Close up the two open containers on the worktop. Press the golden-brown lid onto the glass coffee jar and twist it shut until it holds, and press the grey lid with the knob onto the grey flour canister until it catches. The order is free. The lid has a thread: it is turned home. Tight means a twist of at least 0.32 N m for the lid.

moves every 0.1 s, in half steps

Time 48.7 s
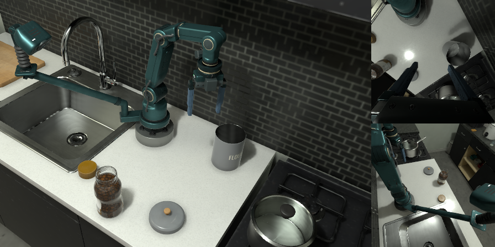C539 R526661467500600500598500521080

hold
R489502494
R473504483500504500500
R444506464497508499500
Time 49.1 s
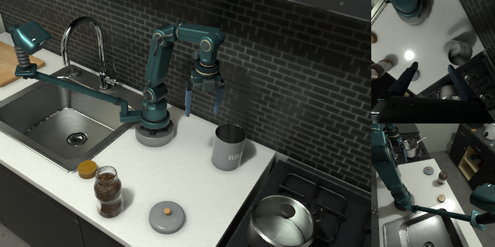C539 R523661466500600500598500520080

R415510446496512500500
R389512429494516500500
R373516418494520500500
R365516413492522501500
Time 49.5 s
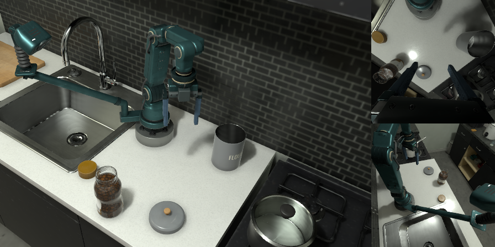C539 R502664452501600497600499508080

R362518412492524501500
R360518410490524502500
R359520409490524502500
R361522408491524504500
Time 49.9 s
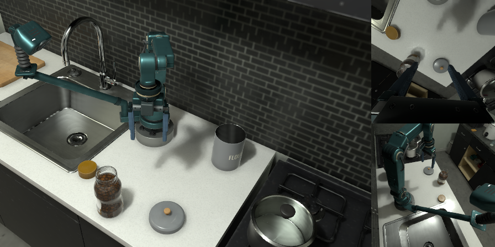C539 R479667437501600492600499494080

R363524407491524504500
R374526413491522504500
R388530422491520504500
R415536440493516503500
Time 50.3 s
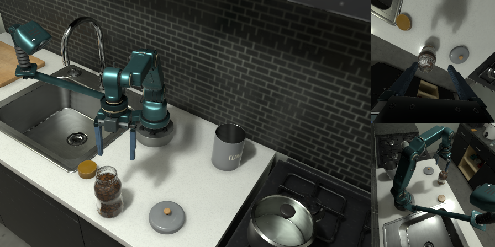C539 R460672424498599488598499482080

R446540457494512502500
R472534475496508502500
hold
R496508495
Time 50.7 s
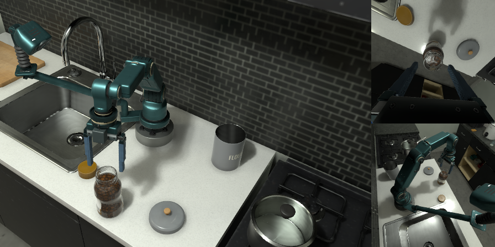C539 R456676421498599486598500479080

hold
hold
R500502500
R501512497
R500526496
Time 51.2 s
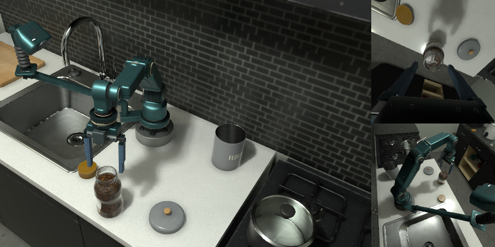C539 R456677420497599486598500479080

R500540494
R500548494
R500542494
R500532496
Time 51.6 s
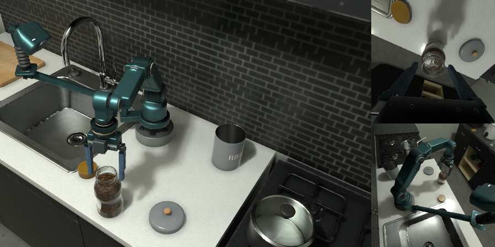C539 R456685419497599486598500479080

R499518498
hold
R500504500
R500500500500500500460
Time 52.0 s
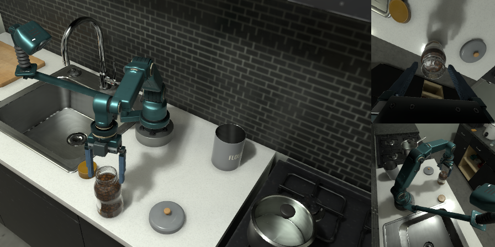C539 R456686419497599486598500479080

R500500500500500500460
R500500500500500500460
R500500500500500500460
R500498500500500500490
R501484502500500500490
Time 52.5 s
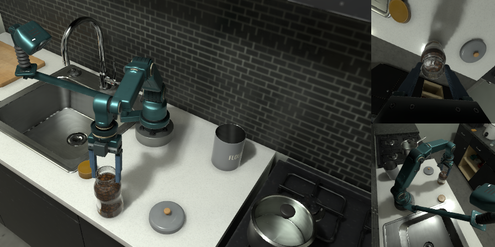C539 R456686419497599486598500479058

R500472506500500500490
R502468516
R505476528
R506488536
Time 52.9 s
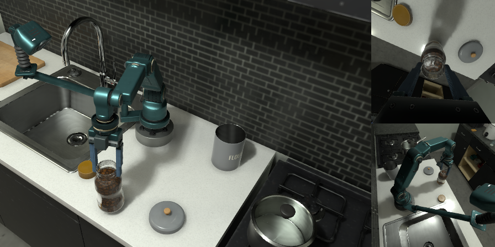C539 R457682422497599486598500479059

R507500538
R506514530
R504524520
R502524510
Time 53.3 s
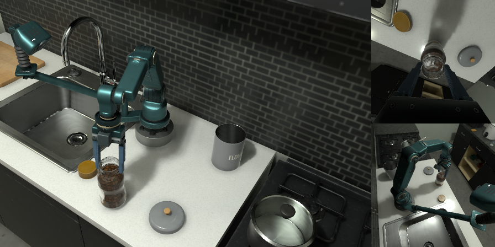C539 R457685427497599486598500479059

R500516504
hold
R500502500
hold
hold
R500496500
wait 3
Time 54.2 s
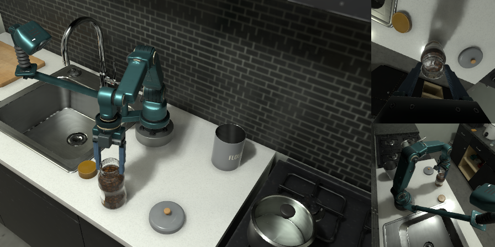C539 R457686427497599486598500479059

R500500500500500500521
hold
hold
hold
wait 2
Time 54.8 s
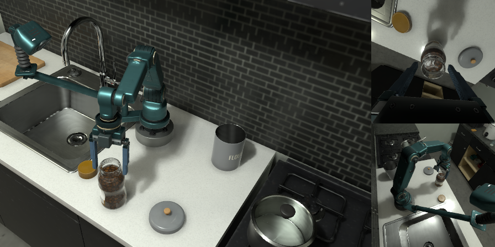C539 R457686427497599486598500479080

R500492500
R501470502
R501452508500496500500
R502448521502486499500
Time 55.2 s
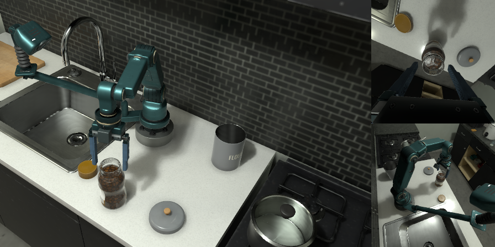C539 R458681428497599486598500480080

R496464538504466500500
R484494561506440500500
R463528578509418501500
R437564584510404503500
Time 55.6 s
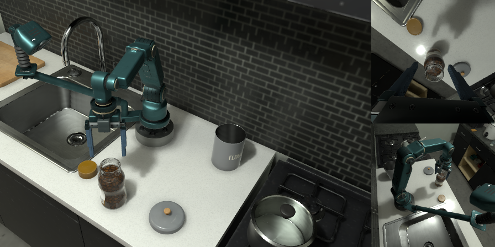C539 R454681438502599490599500515080

R419590583510396504500
R407606579510394504500
R408610572509394507500
R417606562507396508500
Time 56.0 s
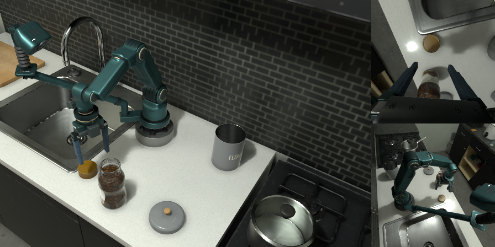C539 R439698451503600496572500569080

R434594549506404508500
R455578532506424508500
R475556517505450507500
R490532506502474504500
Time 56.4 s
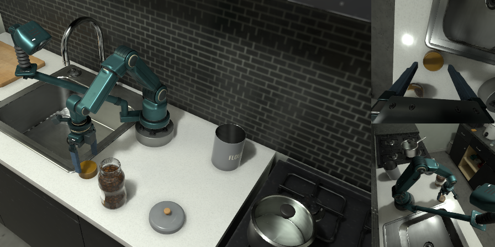C539 R432711456500600500538500592080

hold
R498504501
hold
hold
R500512500
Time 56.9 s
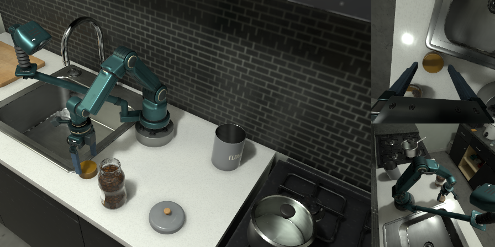C539 R431712456500600500536500593080

R502524499
R502536499
R502540499
R499538498
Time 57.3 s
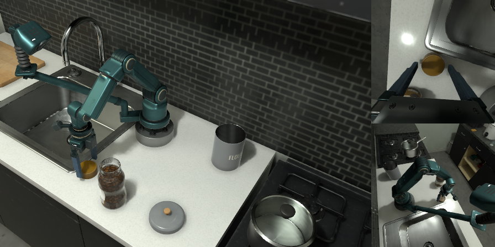C539 R432717456500600500536500593080

R499528498
R500518500
hold
hold
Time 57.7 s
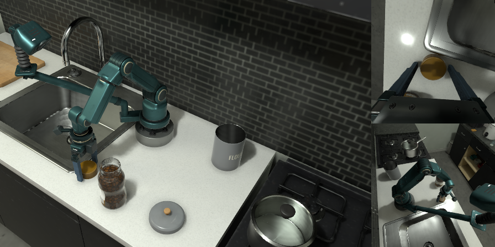C539 R432721456500600500536500593080

R500500500500500500460
R500500500500500500460
R500500500500500500460
R500500500500500500490
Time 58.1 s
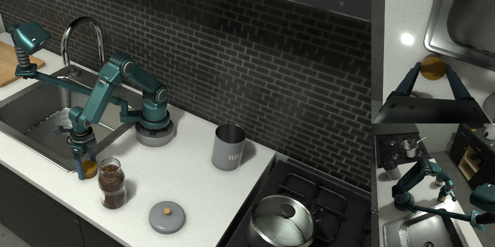C539 R432721456500600500536500593063

R500498500500498500490
R500488500500498500490
R499476498
R502458495500492500500
R505442491500486500500
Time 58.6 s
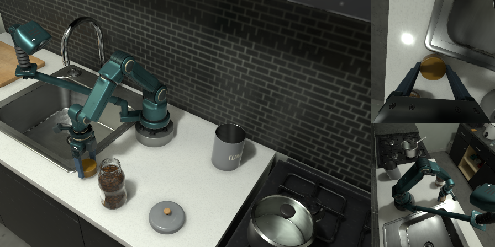C539 R432717456500600500534500594063

R509426485500476500500
R514416481500468500500
R518410475500462500500
R521410472500458500500
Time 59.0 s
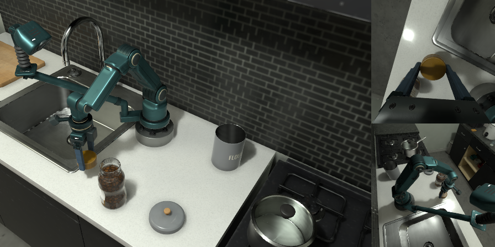C539 R434704453500600500518500598063

R524412469497456499500
R525412466493456499500
R529414465490454497500
R532416461488454496500
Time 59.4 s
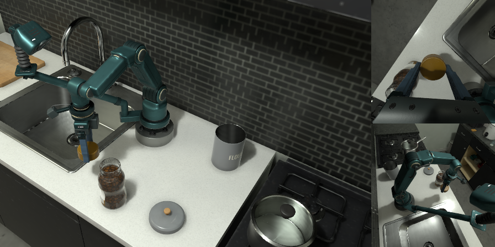C539 R438689447500600497492503600063

R538422456487454495500
R545430451487454495500
R553448446486456493500
R557468444488456492500
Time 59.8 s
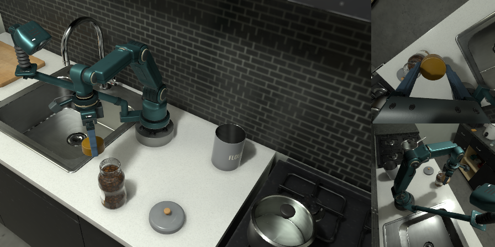C539 R445676439505599490466511593063

R557486449488462492500
R548500454488466492500
R538508465491476493500
R526510474493484494500
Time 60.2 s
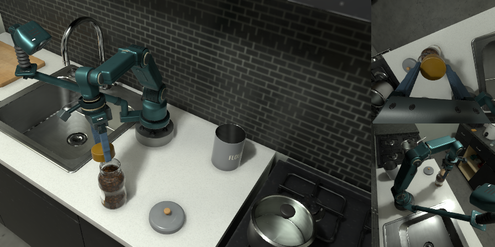C539 R453675432512598486448519583063

R515508485
hold
hold
hold
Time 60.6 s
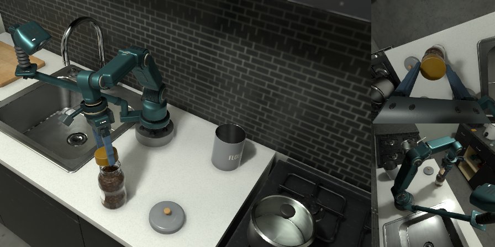C539 R455676430514598484446521581063

hold
R500502500
R502506499
R503510497
R505512496
R506512493
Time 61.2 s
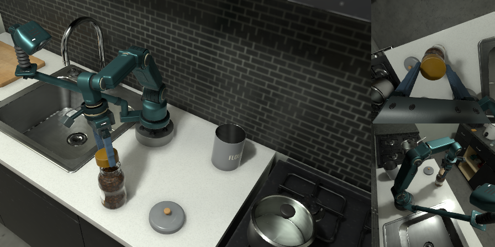C539 R456677429514598484446521581063

R506512493
R508510493
R508510493503500501500
R508508493503500503500
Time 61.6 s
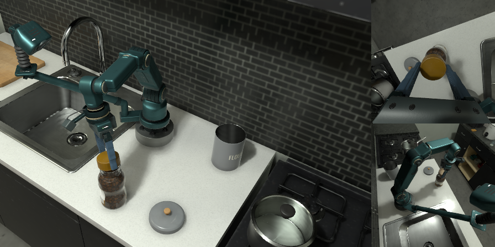C539 R457679428514598485446520581063

R506508493509500507500
R502508495514500514500
R501510497518500517500
R500512500520500518500
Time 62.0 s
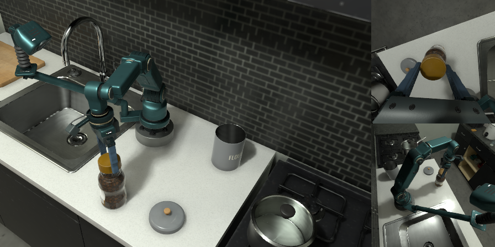C539 R458681427507599492445511583063

R500514500516500513500
R500514500510500509500
R500514500
R498514501
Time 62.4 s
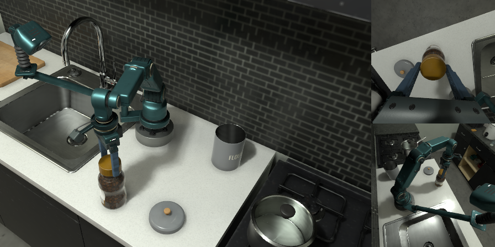C539 R458683427501600499444501583063

R498512501501500502500
R500510500
hold
hold
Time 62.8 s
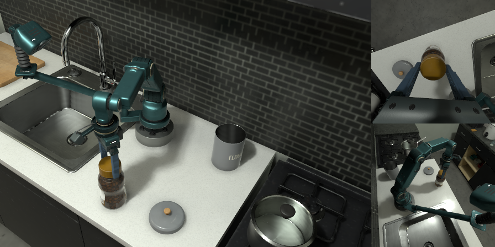C539 R458685427500600500444500583063

hold
R500502500500500500512
hold
R500502500
hold
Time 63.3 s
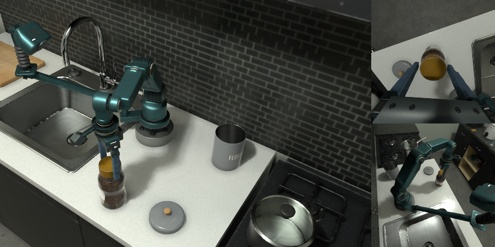C539 R458685427500600500444500583075

R500498500
R500486500
R500470500
R500462500
R500462500
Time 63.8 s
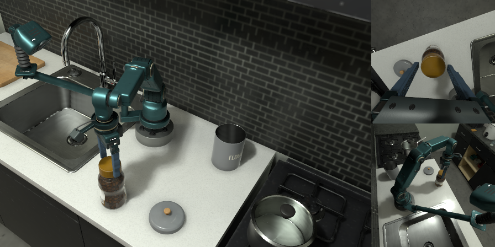C539 R458681427500600500444500583075

R500474500
R500486500500500500478
hold
hold
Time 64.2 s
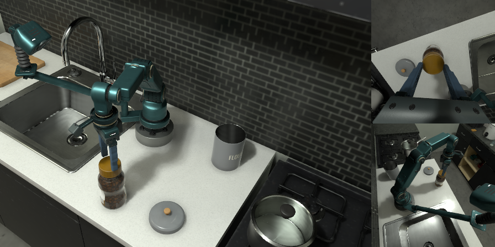C539 R457678427500600500444500583053

hold
R500502500
R500506500
R500514500
R500518500
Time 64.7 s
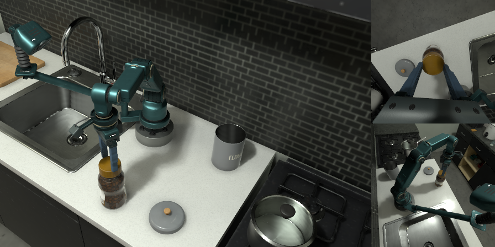C539 R457679427500600500444500583053

R500520500
R500520500
hold
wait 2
R500520500502526499500
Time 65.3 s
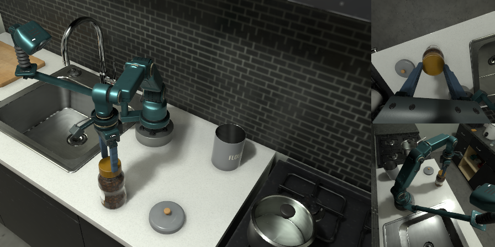C539 R457679427499600499445500583053

R500520500502556499500
R500520500502592499500
R500520500501616497500
R500520500501630497500
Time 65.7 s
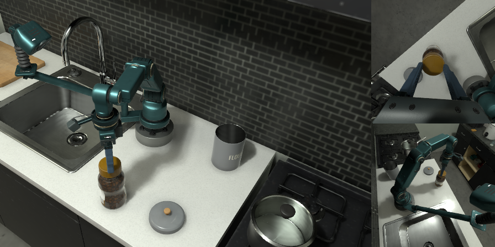C539 R457679427499600499484501599053

R500520500501636497500
R500520500502638499500
R502520499502638499500
R502520499500638500500
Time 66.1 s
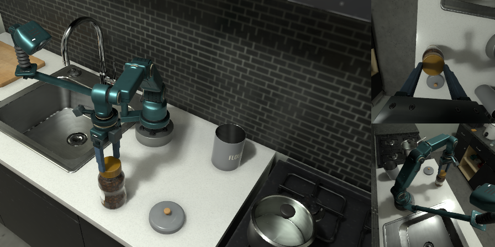C539 R457680427500600500566500575053

R502520499500638500500
R502520499500638500500
R502520499502640499500
R502520499502640499500
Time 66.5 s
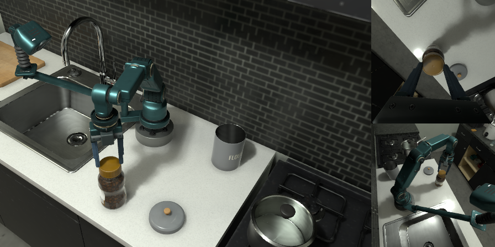C539 R457680428500600500599500515053

R502520499500640500500
R501520497500638500500
R501520497500638500500
R501522497502638499500
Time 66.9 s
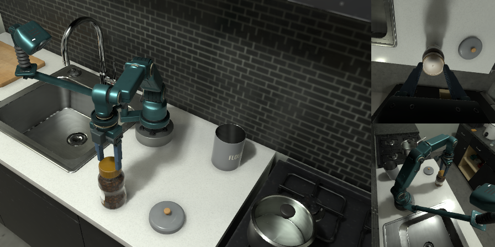C539 R457680428500600499580500439053

R501522497502638499500
R501524497499638498500
R501524497500638500500
R501526497500640500500
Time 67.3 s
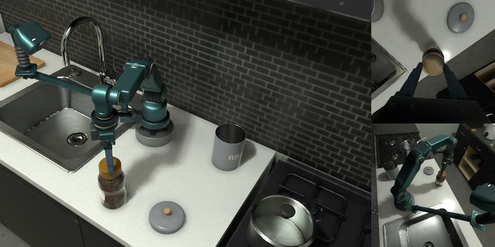C539 R458680428500600500513500401053

R499526498500638500500
R499526498499628498500
R499526498499616498500
R499526498500598500500
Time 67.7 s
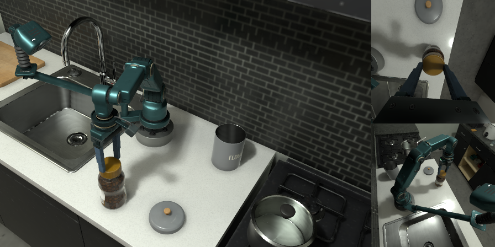C539 R458680428500600499442500419053

R499526498502584499500
R499526498502568499500
R499526498502558499500
R499526498501542502500
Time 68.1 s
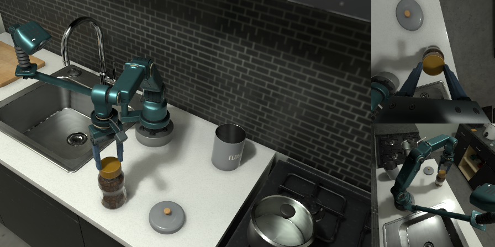C539 R457680427500600499412500452053

R499526498503528501500
R500526500502520499500
R501526497502516499500
R499526498502514499500
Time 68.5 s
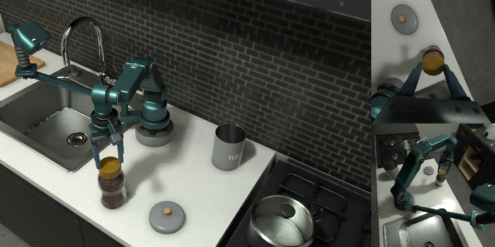C539 R457680428500600499408500461053

R499526498503514501500
hold
hold
hold
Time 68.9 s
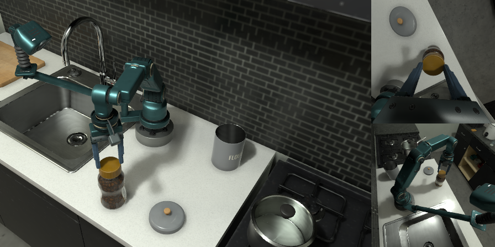C539 R457680427500600499406500466053

hold
R500506500
R502488499
R509474496500498500500
R522464491500490500500
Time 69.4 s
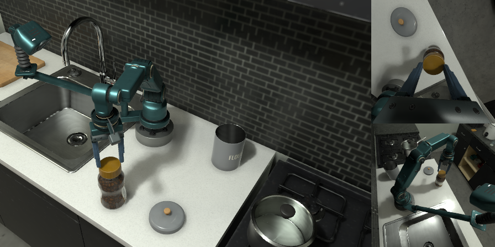C539 R458678427500600500406500466053

R550470480500478500500
R577484466500468500490
R602512458500460500500
R614540456500454500500
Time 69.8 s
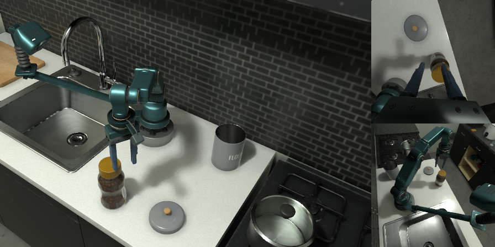C539 R471676422500600500414500449043

R614566458500452500500
R609584460499450498500
R600594464499450498500
R592598467499450498500
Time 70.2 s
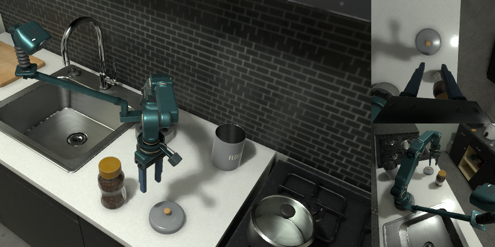C539 R490690415499600500433500426043

R577592473499452498500
R561582479499456498500
R540566488499466498500
R523550493499476498500
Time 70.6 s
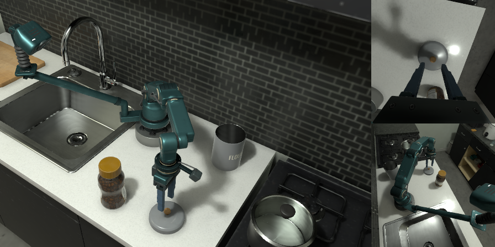C539 R499704412500600500452500412043

R509530496
hold
R500504500500498500500
R500502500
hold
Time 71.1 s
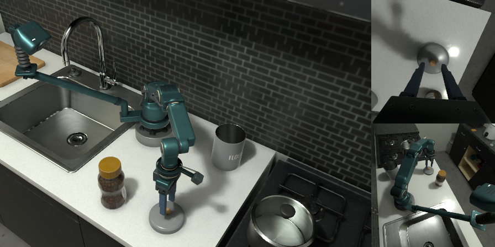C539 R500706412500600500456500410043

hold
R500510500
R500520500
R500532500
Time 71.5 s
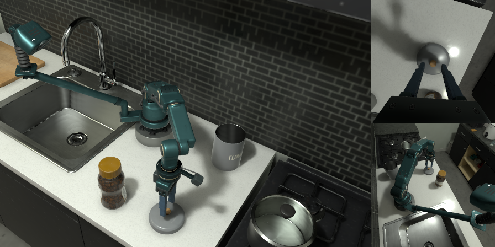C539 R500709411500600500456500410043

R500538500
R500536500
R500528500
hold
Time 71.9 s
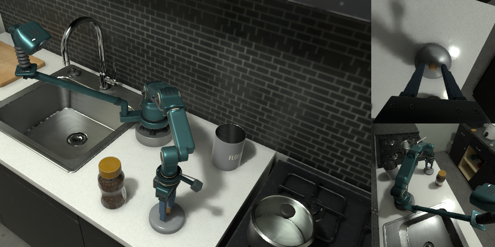C539 R500714411500600500456500410043

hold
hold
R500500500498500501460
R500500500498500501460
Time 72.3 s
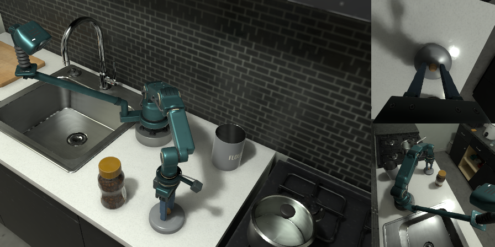C539 R500715411500600500456500410021

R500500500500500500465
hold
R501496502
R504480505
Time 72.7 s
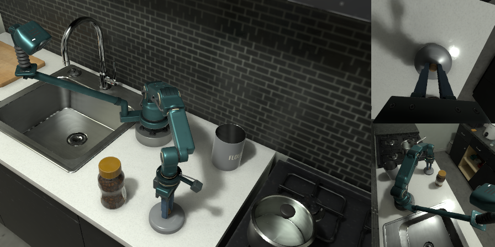C539 R500714412500600500456500410019

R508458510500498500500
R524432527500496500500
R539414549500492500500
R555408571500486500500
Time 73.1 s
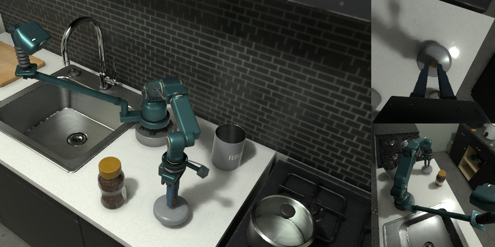C539 R505703417500600499459499409021

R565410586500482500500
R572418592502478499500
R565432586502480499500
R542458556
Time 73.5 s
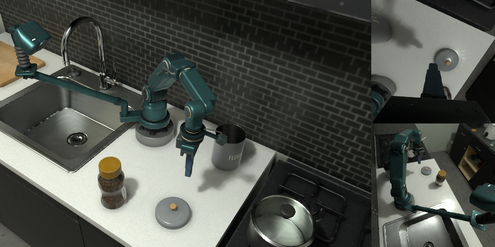C539 R516689431500600499470499405000

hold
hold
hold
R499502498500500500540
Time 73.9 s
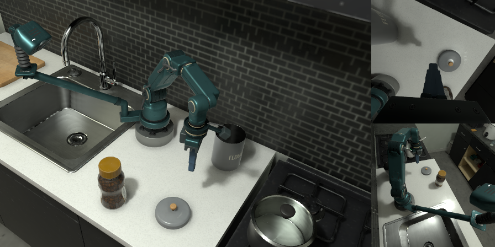C539 R517688433500600500471500404000

R490510487500496500540
R480524472500492500538
R462542449500488500500
R450558430500484500500
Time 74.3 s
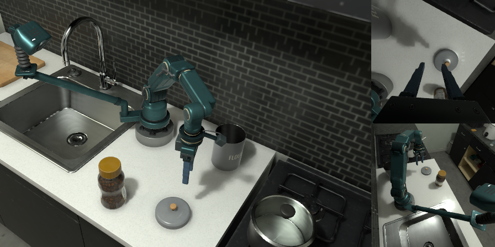C539 R513693427500600500475500403044

R443566424500482500500
R448566431500480500500
R462560451500482500500
R480552472498486501500
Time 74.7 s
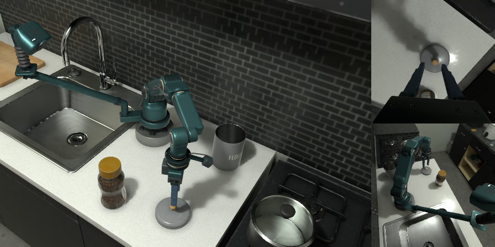C539 R505704417501600501486501401044

R491534489
hold
hold
hold
hold
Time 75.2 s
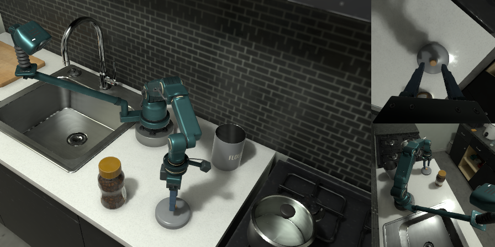C539 R505707416500600500488500401044

R502510499
R502520499
R502532499
R500538500
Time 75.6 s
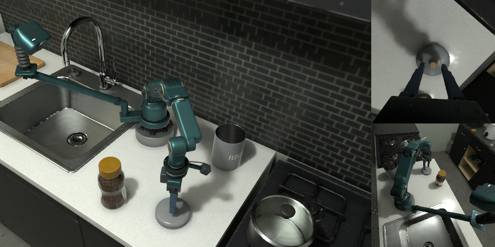C539 R505710416500600500488500401044

R500534500
R500526500
hold
hold
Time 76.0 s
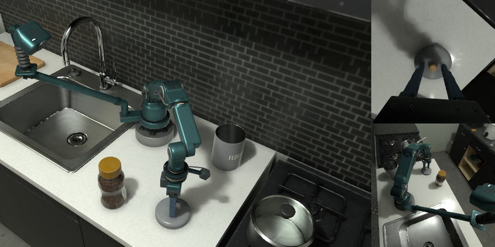C539 R505714416500600500488500401044

R500502500
R500502500502500499460
R500500500502500499460
R500500500500500500467
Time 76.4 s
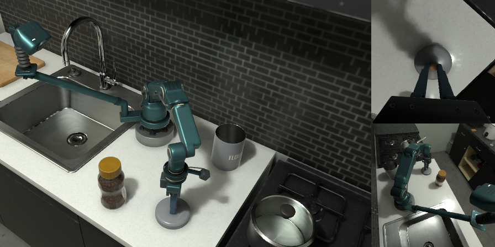C539 R505715416500600500488500401020

hold
R500496500
R501480502
R505460507
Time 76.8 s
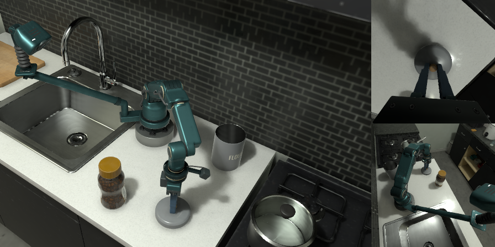C539 R505713416500600500488500401020

R518432523500498500500
R530412542
R545402562503496501500
R552404574503494501500
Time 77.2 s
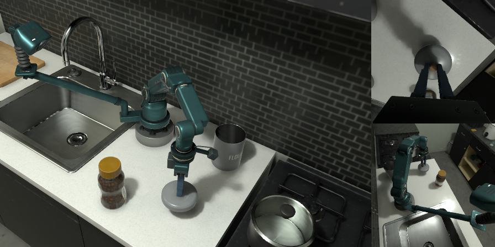C539 R510698423500600500490500401020

R560410583502494499500
R564416588504494498500
R569424595505494496500
R575432599507494495500
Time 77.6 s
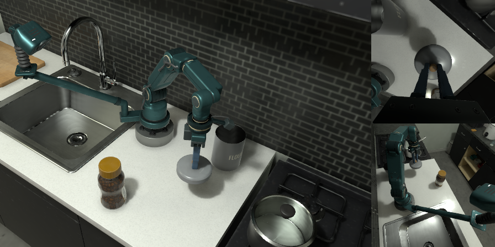C539 R521684438501600501493501400020

R579442604508494494500
R584452604508494494500
R587464607510494492500
R587474607510494492500
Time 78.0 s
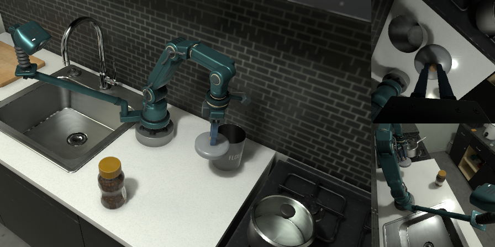C539 R535676456504600505497505400020

R583486602510494492500
R576498592508494494500
R562508572507496495500
R545514553505498496500
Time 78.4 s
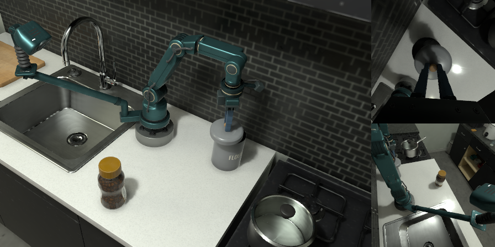C539 R547676470507599509500509400020

R525512531
hold
R503502503502500499500
hold
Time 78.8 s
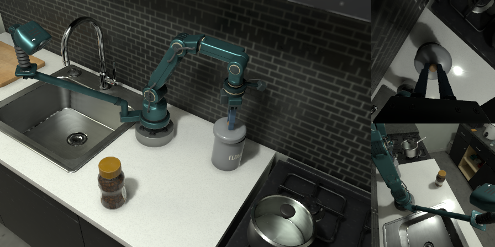C539 R549677473508599510501510401020

hold
hold
R501502502
R503506503
R505510502
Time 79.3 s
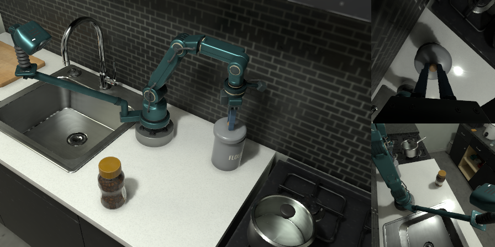C539 R550678473508599510501510401020

R506512504
R507512506
R506510508
R506508508
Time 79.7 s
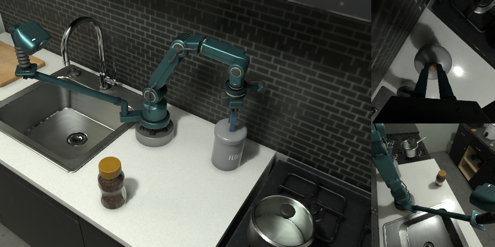C539 R551680474507599510501510401020

R506506508
R507506508498500501500
R507508506493500505500
R505508507490500506500
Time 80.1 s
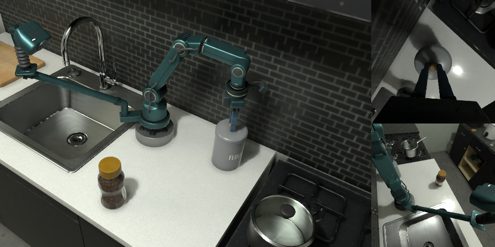C539 R552681475506599508500508400020

R504510505487500510500
R502510504487500510500
R500512500490500508500
R499512498
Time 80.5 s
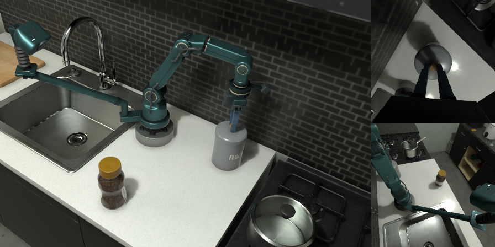C539 R552683476501600502500502400020

R499514498
R500512500498500501500
R500512500
R500510500
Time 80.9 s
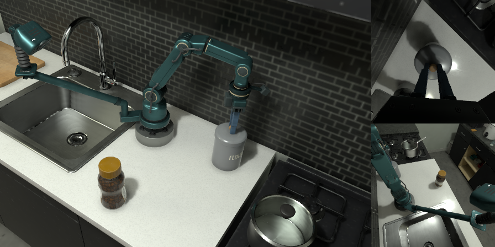C539 R552684476500600500500500400020

hold
hold
hold
R500500500
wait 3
R500500500500500500516
hold
hold
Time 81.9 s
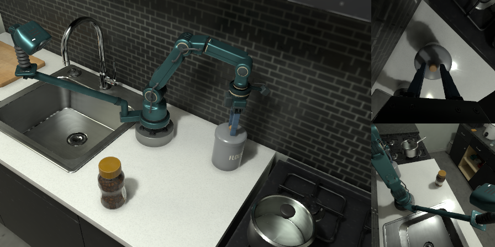C539 R552684476500600500500500400036

hold
R500496500500500500513
R500488500
R500470500500500500531
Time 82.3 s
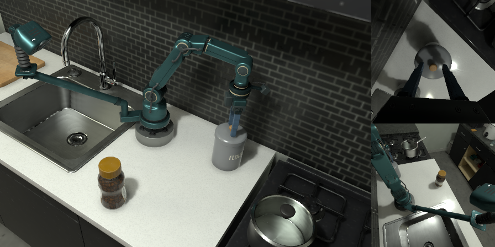C539 R552683476500600500500500400063

R500444500
R500422500
R500414500
R500420500
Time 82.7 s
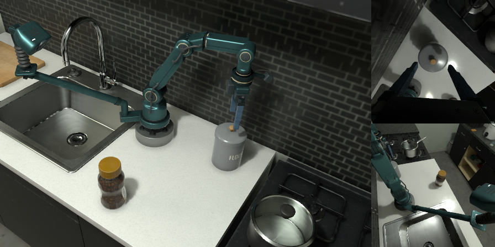C539 R552671476500600500500500400080

R498436501
R498454501
hold
R500490500
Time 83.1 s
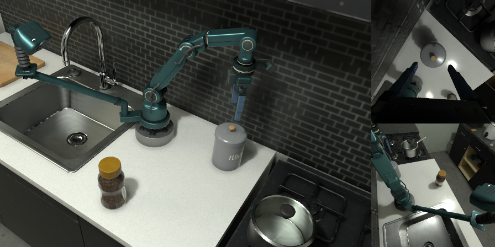C539 R552663476500600500500500400080

hold
hold
hold
hold
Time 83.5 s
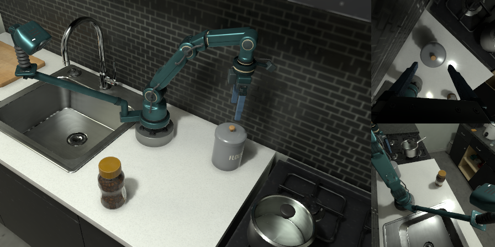C539 R552663476500600500500500400080

hold
hold
hold
hold
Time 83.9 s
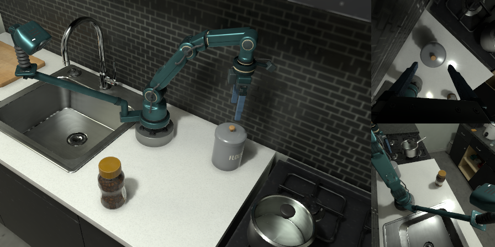C539 R552663476500600500500500400080

done
